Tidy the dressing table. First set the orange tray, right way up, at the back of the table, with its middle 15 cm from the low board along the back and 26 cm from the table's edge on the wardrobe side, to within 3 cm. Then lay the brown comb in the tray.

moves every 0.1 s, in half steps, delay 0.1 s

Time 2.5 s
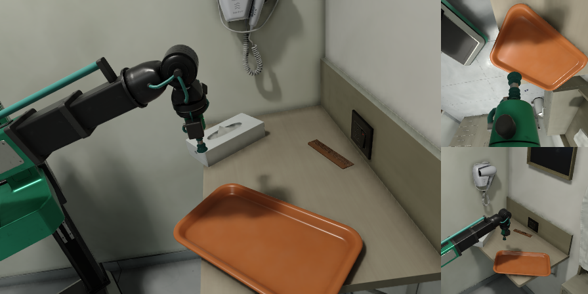C531 R476589394501600503600499507040e451547392

hold
R508502505
R520504513
R540510527501500497500
R558516537500500496500
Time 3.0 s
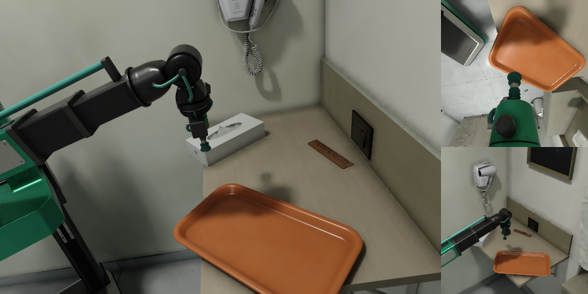C531 R480590397502600503600498507040e455548395

R572522547499500491500
R581526556501500486500
R585528558500500481500
R585528558501500478500
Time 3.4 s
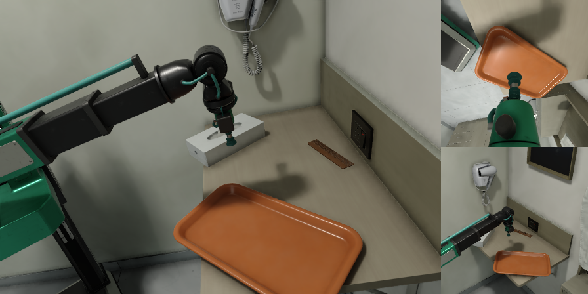C531 R496595408511599503599489507040e466552404

R584530556502500477500
R584532556502500477500
R583534555504500479500
R584534556503500482500
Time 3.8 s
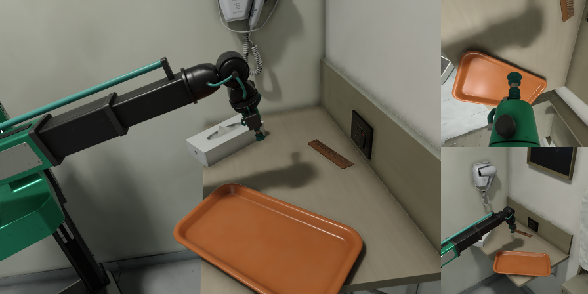C531 R514601419526596504596474507040e477559414

R584536556
R586538555502500499500
R583540555501500509500
R583544555499500517500
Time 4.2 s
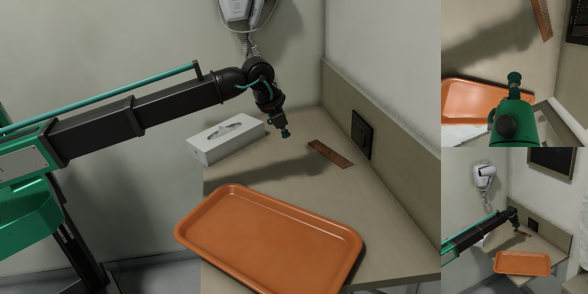C531 R534611432526596505596474507040e494566424

R579546552496500521500
R577550553496500524500
R576554552495500526500
R573558549496500524500
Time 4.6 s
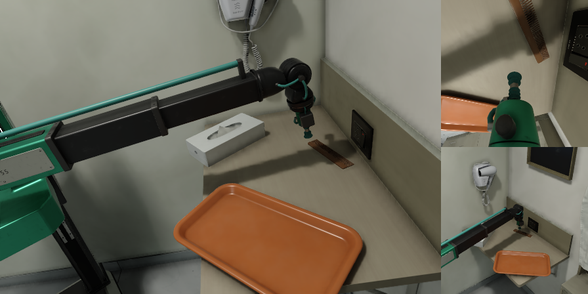C531 R548620442511599502599489507040e518573436

R565566544495500519500
R554570537497500514500
R535564523498500508500
R518550510
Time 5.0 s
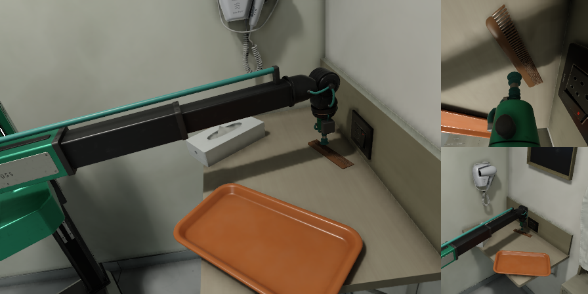C531 R559634449500600500600500507040e535585444

R505532504
R500514500
hold
hold
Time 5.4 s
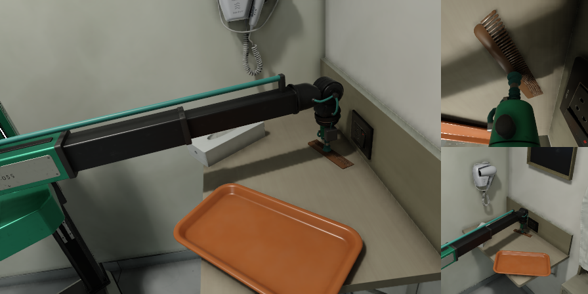C531 R560638450500600500600500507040e536589444

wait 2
R500500500500500500460
R500504500
R501508502
R503510501
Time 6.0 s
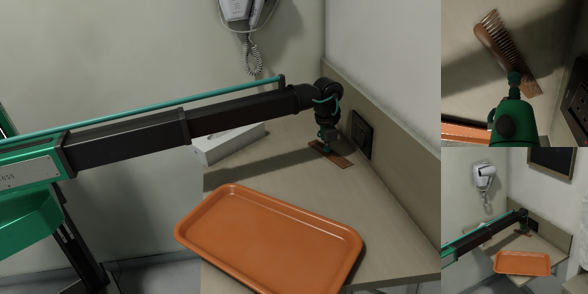C531 R560639450500600500600500507000e536590444

R503510501
R500508500
R500508500
R500510500
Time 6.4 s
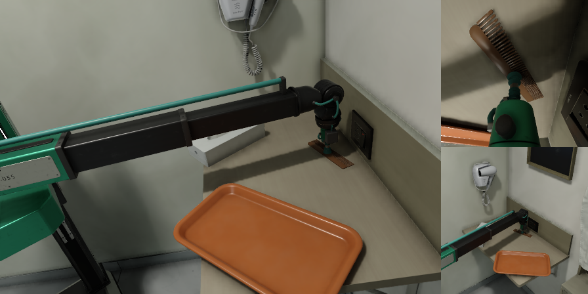C531 R560641450500600500600500507000e536592445

R500512500
R499512498
R500498500
hold
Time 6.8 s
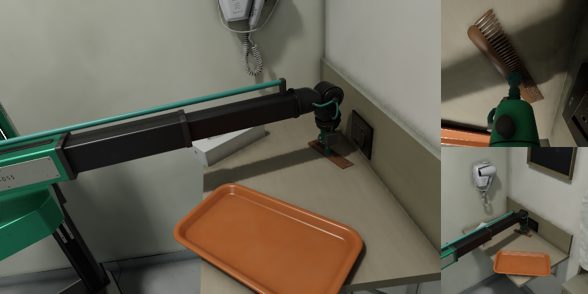C531 R560641450500600500600500507000e536592445

hold
hold
hold
hold
R498486501
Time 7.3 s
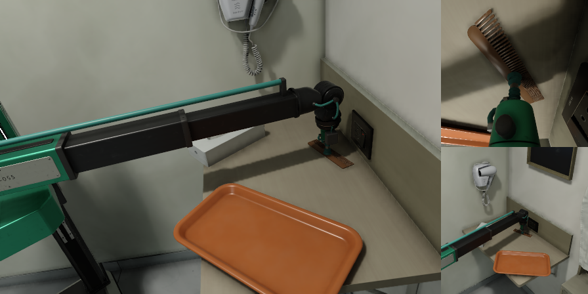C531 R560641450500600500600500507000e536592445

R496472505
R487464525
R478462549
R470470573
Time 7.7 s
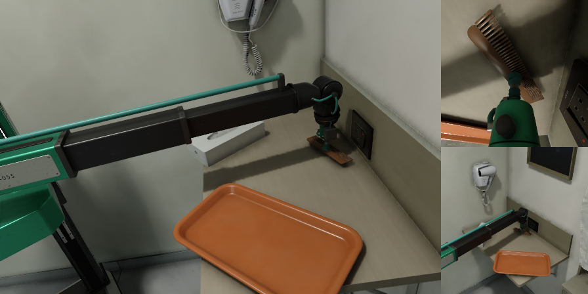C531 R559636454500600500600500507000e534586449

R463484584
R460496591
R461502592
R462512587
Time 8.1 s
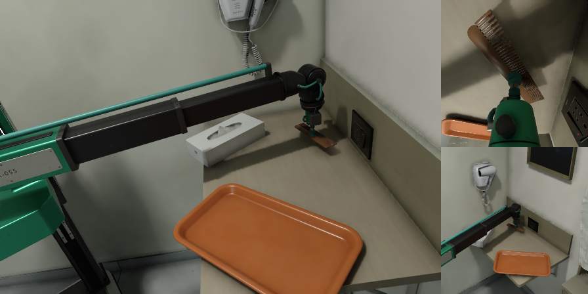C531 R551633471500600500600500507000e526585466

R466520578
R475530555
R485534533
R494530513
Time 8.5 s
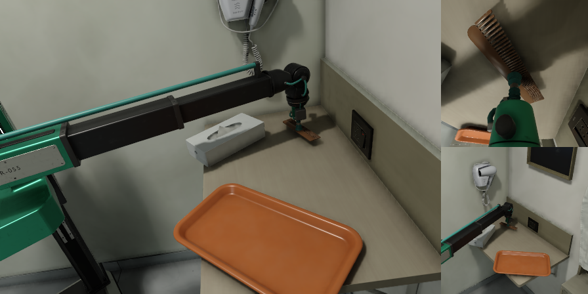C531 R545638485500600500600500507000e522590477

R497520507
R500510500
R500504500
hold
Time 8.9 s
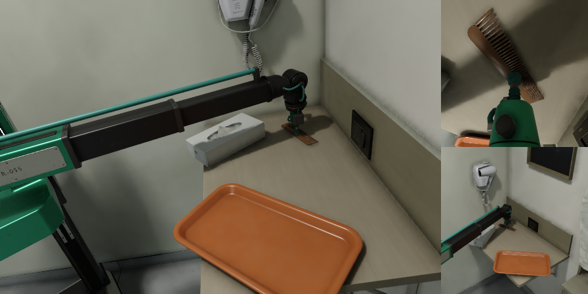C531 R544641487500600500600500507000e521592477

hold
R500500500500500500530
hold
hold
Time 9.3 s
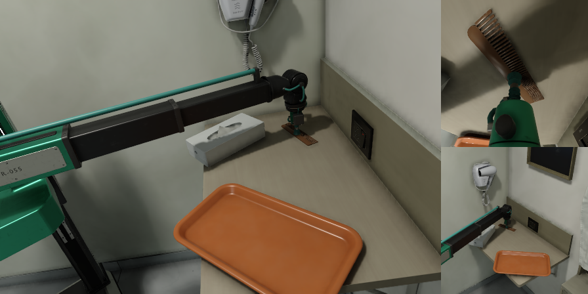C531 R544641487500600500600500507000e521592477

hold
hold
hold
R499496498
R500484496
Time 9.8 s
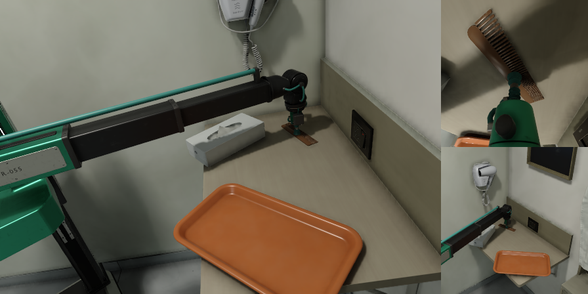C531 R544641487500600500600500507040e521592477

R496468490502500499500
R488456470502500496500
R477454444504500491500
R468462418506500482500
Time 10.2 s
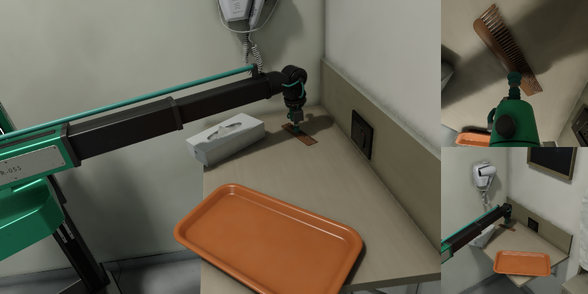C531 R543635482502600501600498507040e517585471

R463474405509500476500
R461484399508500471500
R460488398507500470500
R460492398505500474500
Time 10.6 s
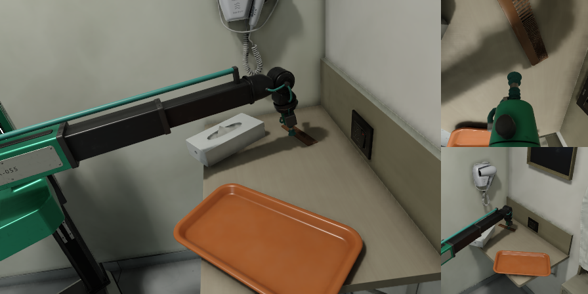C531 R535630463520598506598480507040e499583449

R460494398502500477500
R460496398499500484500
R460496398499502491500
R459498396498502497500
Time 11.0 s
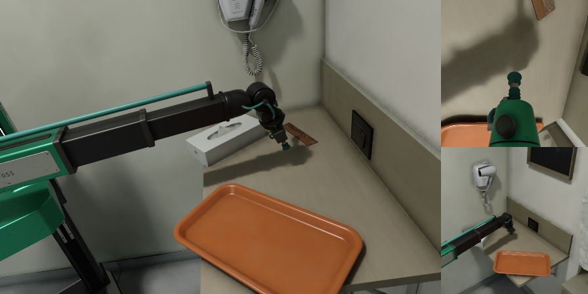C531 R527628441533594508594466506040e485583430

R461498399496500500500
R461500395493500504500
R462500397494502509500
R460502398495502515500
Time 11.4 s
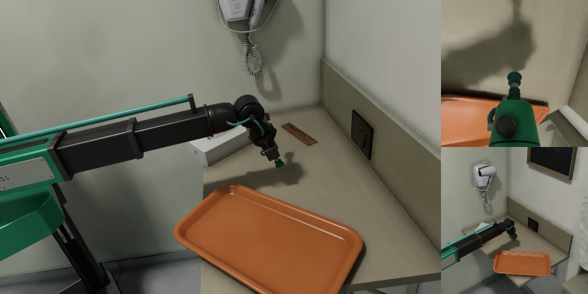C531 R519628420533594505594467506040e477583412

R460502398494500520500
R460504398494500525500
R459506396493500528500
R459510396496500528500
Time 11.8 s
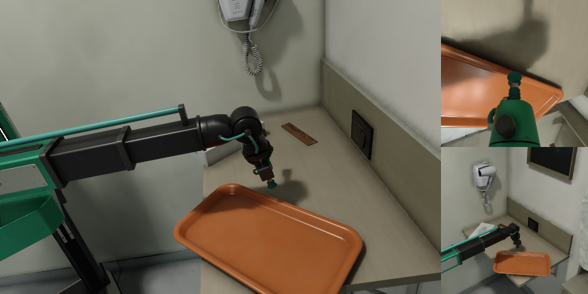C531 R510629399518598501598482507040e477582395

R461514399499500524500
R465522404500500519500
R470530420499500514500
R478538445
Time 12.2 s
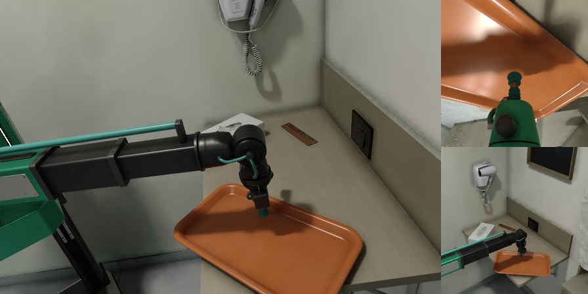C531 R502633379503600500600497507040e476585378

R489538474
R496524493
hold
hold
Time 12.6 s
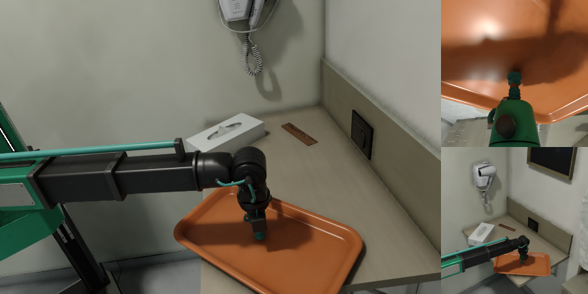C531 R500639373500600500600500507040e475590376

hold
R500502500500500500460
R500506500
R500508500
R500508500
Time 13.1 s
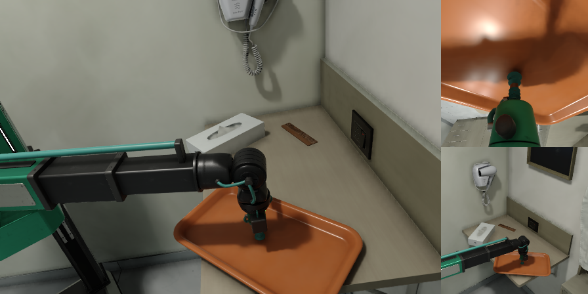C531 R500640373500600500600500507040e475591376

R500508500
R500510500
R500510500
R500508500
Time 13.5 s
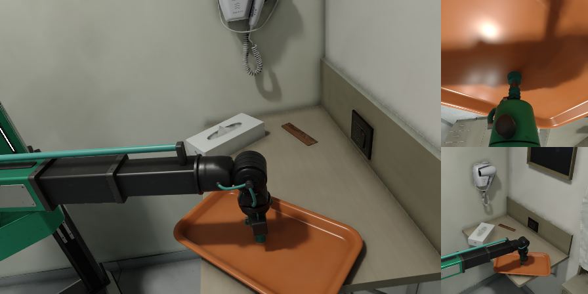C531 R500641373500600500600500507000e475592376

R500500500
hold
hold
hold
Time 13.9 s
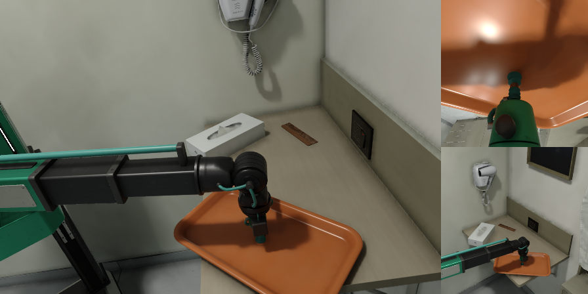C531 R500641373500600500600500507000e475592376

hold
hold
R504484502500502500500
R509470506500506500500
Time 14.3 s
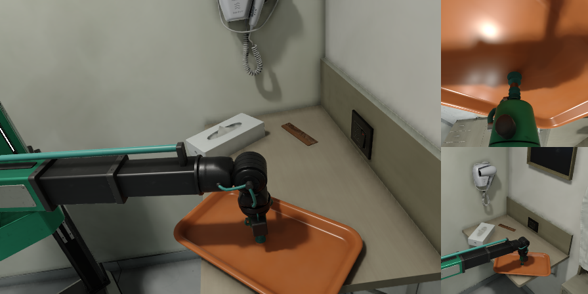C531 R500641374500600500600500507000e475591376

R527464521500514500500
R545468535500524500500
R562480547500532500500
R568490552500534500500
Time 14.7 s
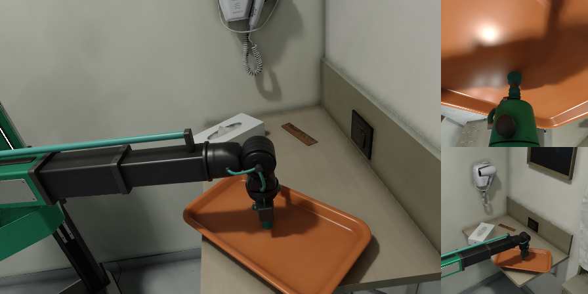C531 R509634380500600500600500491000e484586381

R569498554500536500500
R570498553500536500500
R570498553500536500500
R569498554502536499500
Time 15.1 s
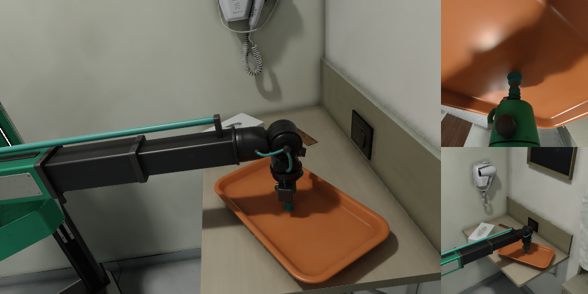C531 R523634391500600500594500465000e498586391

R570500556502536499500
R569500554500536500500
R566504551500536500500
R564508550500534500500
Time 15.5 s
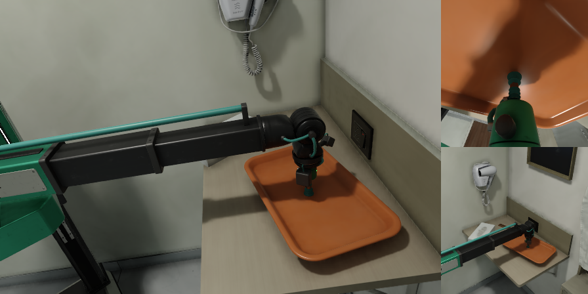C531 R538635402500600500581500441000e513586401

R548520536500524500500
R531528523500516500500
R515528512
R505520504
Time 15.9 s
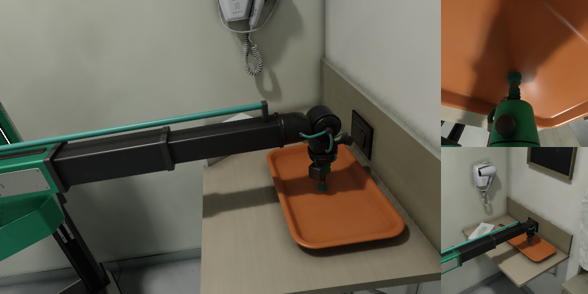C531 R545640408499600500572500431000e521591406

R500510500
hold
hold
R500502500500500500530
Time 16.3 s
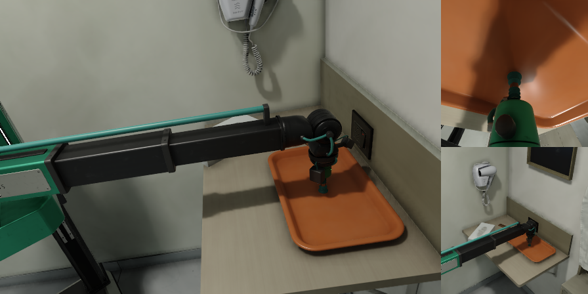C531 R545641408500600500573500431000e521592406

hold
hold
hold
hold
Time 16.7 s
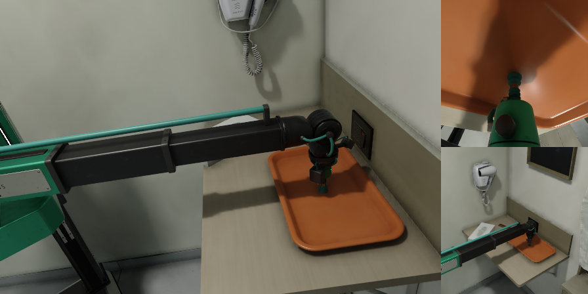C531 R546642408500600500573500431040e521593406

hold
R500492500
R500476500
R499460514500500493500
R498450539502500485500
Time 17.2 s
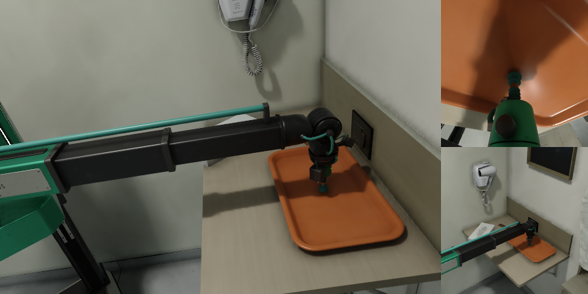C531 R546639408500600500573500431040e520589407

R497452560504500476500
R497464575504500469500
R498478588507500465500
R498486593507500465500
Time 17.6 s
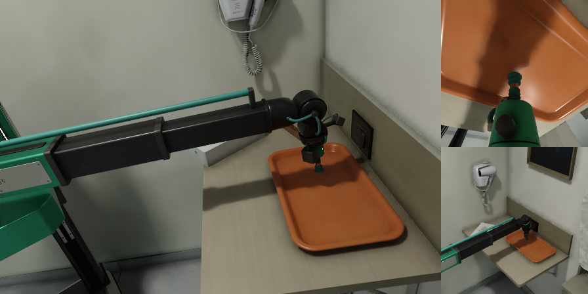C531 R545630422519598503571488431040e510583419

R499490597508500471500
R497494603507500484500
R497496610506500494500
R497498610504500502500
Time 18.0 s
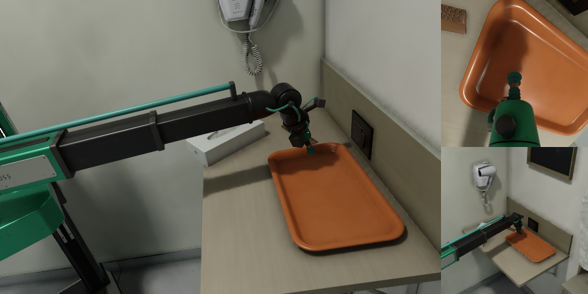C531 R545628443535594507569480430040e504583436

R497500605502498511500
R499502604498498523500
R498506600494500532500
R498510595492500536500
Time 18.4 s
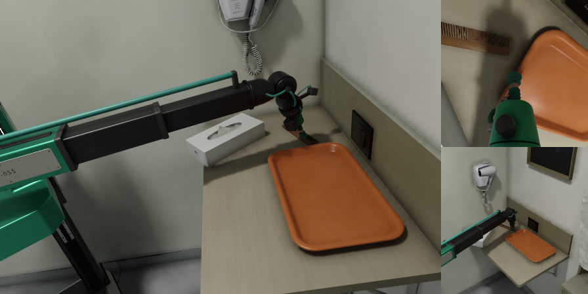C531 R544629465524597507571487431040e510582456

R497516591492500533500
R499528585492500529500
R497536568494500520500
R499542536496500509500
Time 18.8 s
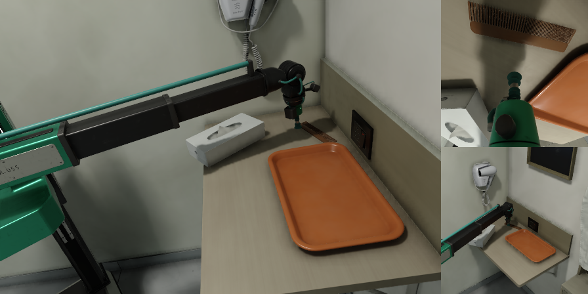C531 R544633483503600501572499431040e520586475

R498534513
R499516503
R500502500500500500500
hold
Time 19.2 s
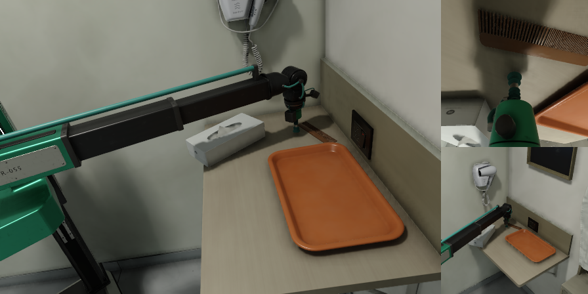C531 R544638486500600500572500431040e521590477

hold
hold
R506498499500494500500
R511498498500488500500
R520500497500480500500
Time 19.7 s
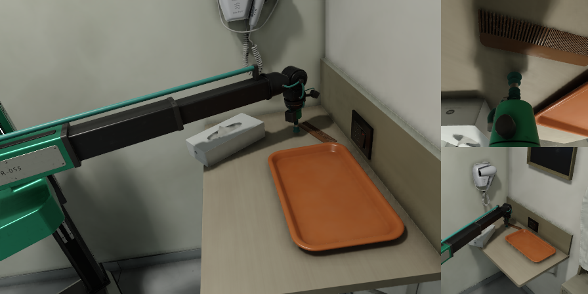C531 R545638486500600500574500433040e522590477

R526500496500472500500
R530500496500466500500
R530500496500464500500
R528500497500462500500
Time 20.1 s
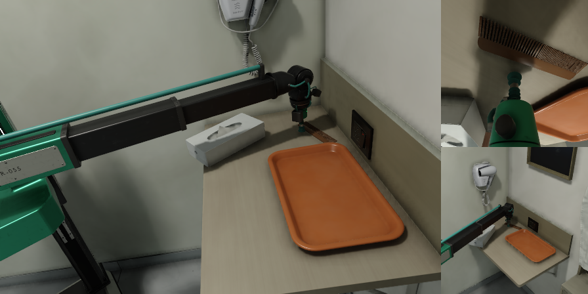C531 R550638485500600500586500449040e528590476

R526500496500462500500
R526502496500462500500
R523502495500464500500
R520502497500466500500
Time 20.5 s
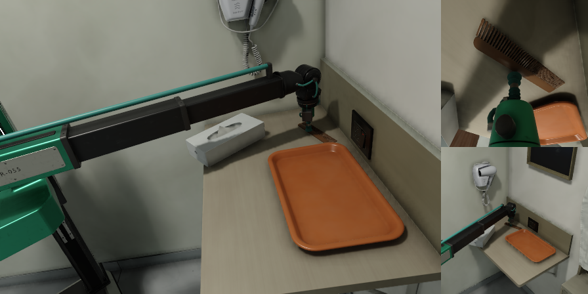C531 R556639485500600500597500475040e533590476

R517500497500468500500
R512500497500474500500
R508500498500484500500
R503500501500492500500
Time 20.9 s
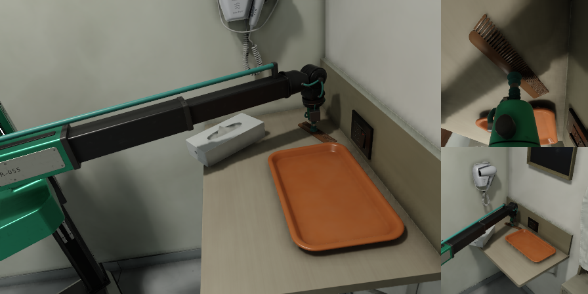C531 R559639484500600500600500495040e535590475

hold
R500500500
hold
R499500498500500500460
R500504500
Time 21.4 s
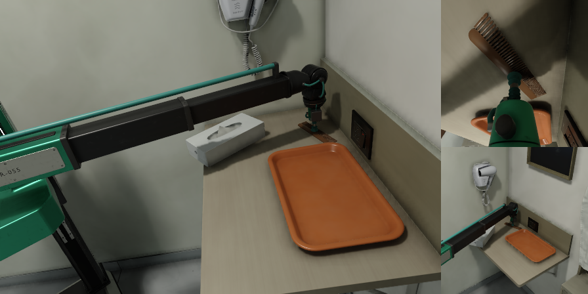C531 R559639484500600500600500497040e536590475

R500508500
R500510500
R500508500
R500510500
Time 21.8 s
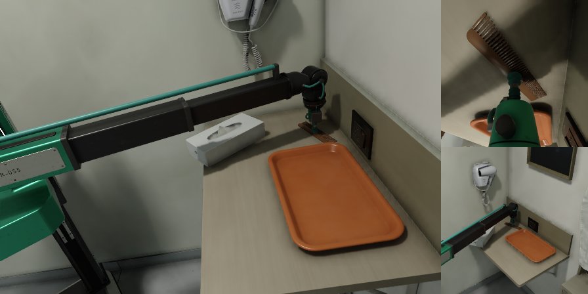C531 R559641484500600500600500497000e536592475

R500512500
R500512500
R500500500
hold
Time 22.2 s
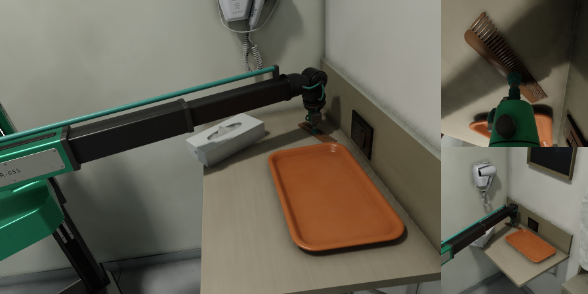C531 R559641484500600500600500497000e536593475

hold
hold
hold
hold
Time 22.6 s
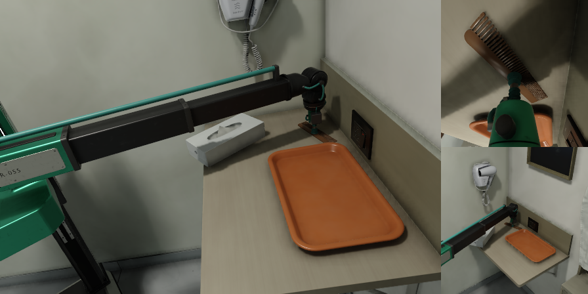C531 R559641484500600500600500497000e536592475

R500484500
R501466497
R498442485500502500500
R493428469
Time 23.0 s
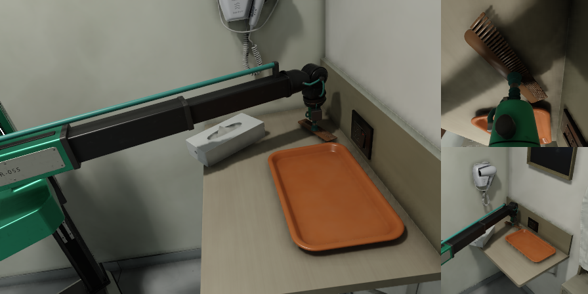C531 R559635483500600500600500497000e536587474

R489434444500506500500
R483448419500508500500
R482464403500510500500
R480476395500512500500
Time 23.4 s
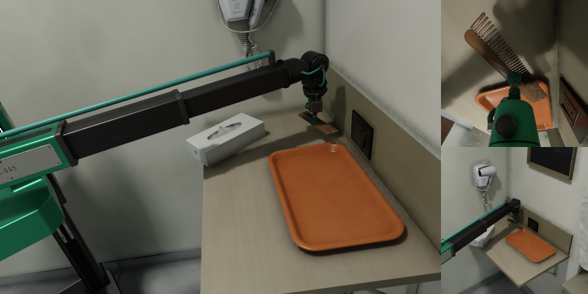C531 R556624468500600500600500492000e532576460

R479486393500516500500
R479492393500516500500
R480496392500518500500
R480500392500516500500
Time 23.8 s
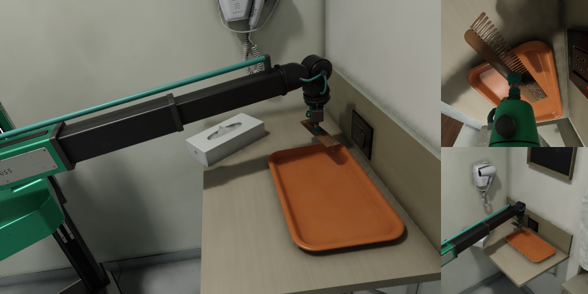C531 R552622446500600500598500480000e527575440

R479504393498516501500
R479510393498516501500
R479516398500514500500
R480526399499512498500
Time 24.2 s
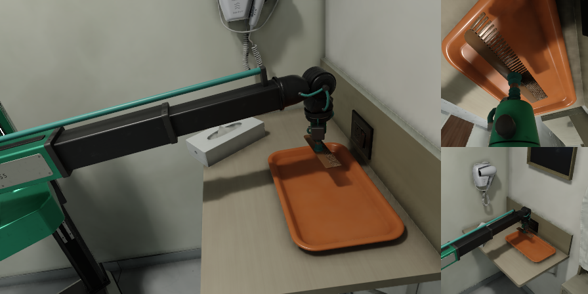C531 R547624424500600500595500470000e523576421

R483542407499508498500
R487558426500506500500
R492564453
R496556479
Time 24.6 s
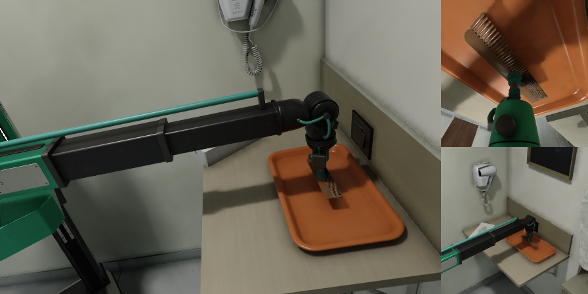C531 R544634408500600500594500465000e519586407

R499542494
R500526500
R500512500
hold
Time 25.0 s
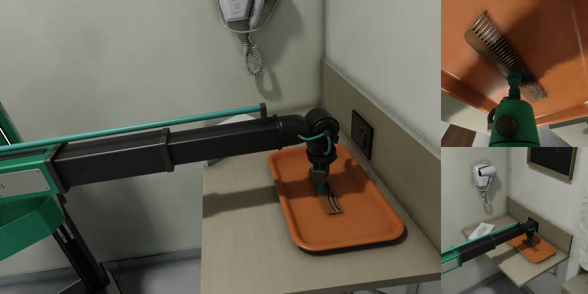C531 R544641408500600500594500465000e519592406

hold
R500500500500500500530
hold
hold
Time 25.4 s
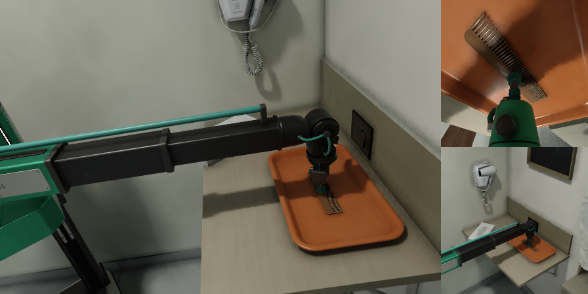C531 R544641408500600500594500465000e519592406

hold
hold
hold
R500498500
R498486501
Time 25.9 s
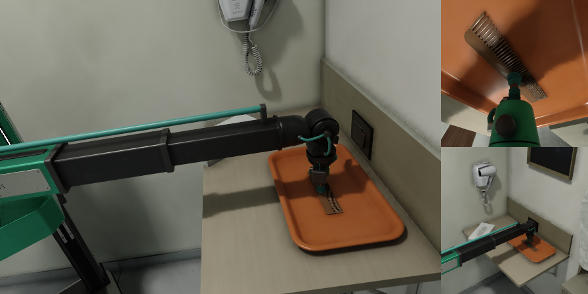C531 R544641408500600500594500465040e519592406

R497470499
R493448500501500494500
R483430499500500488500
R466420498502500480500
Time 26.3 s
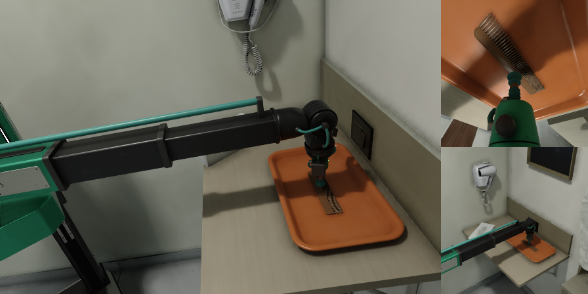C531 R542631408504600500594496465040e516583406

R450420495502500473500
R435428493503500467500
R424438495503500467500
R421456494502500473500
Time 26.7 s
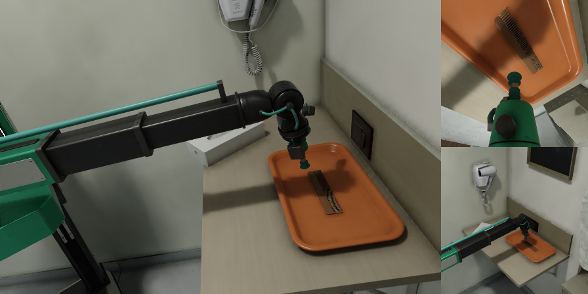C531 R530616407525597502591477465040e493571404

R426466494500500481500
R441478496501500490500
R461488498500500496500
R482496497
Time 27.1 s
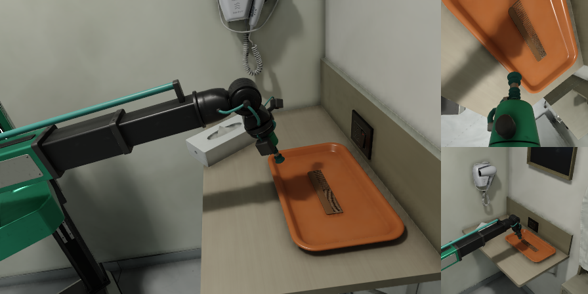C531 R517611406534594502588469465040e476568403

hold
hold
hold
hold
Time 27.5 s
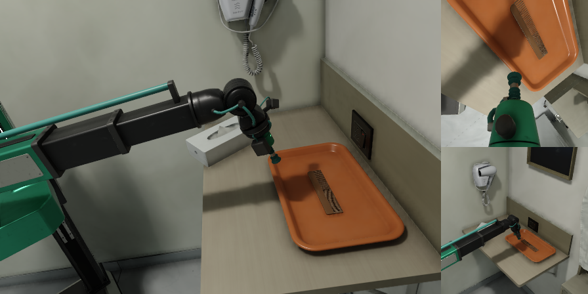C531 R517611406534594502588469465040e475568403

hold
hold
hold
hold
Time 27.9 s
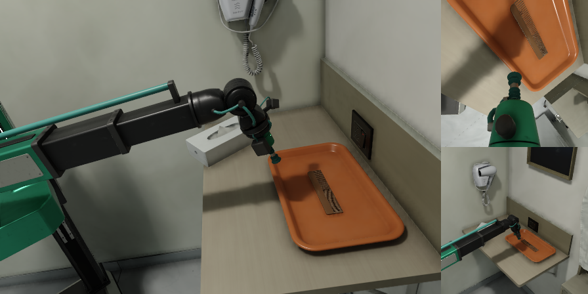C531 R517611406534594502588469465040e475568403

hold
hold
hold
hold
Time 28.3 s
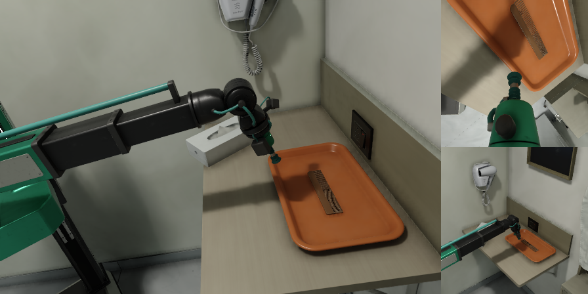C531 R517611406534594502588469465040e475568403

done
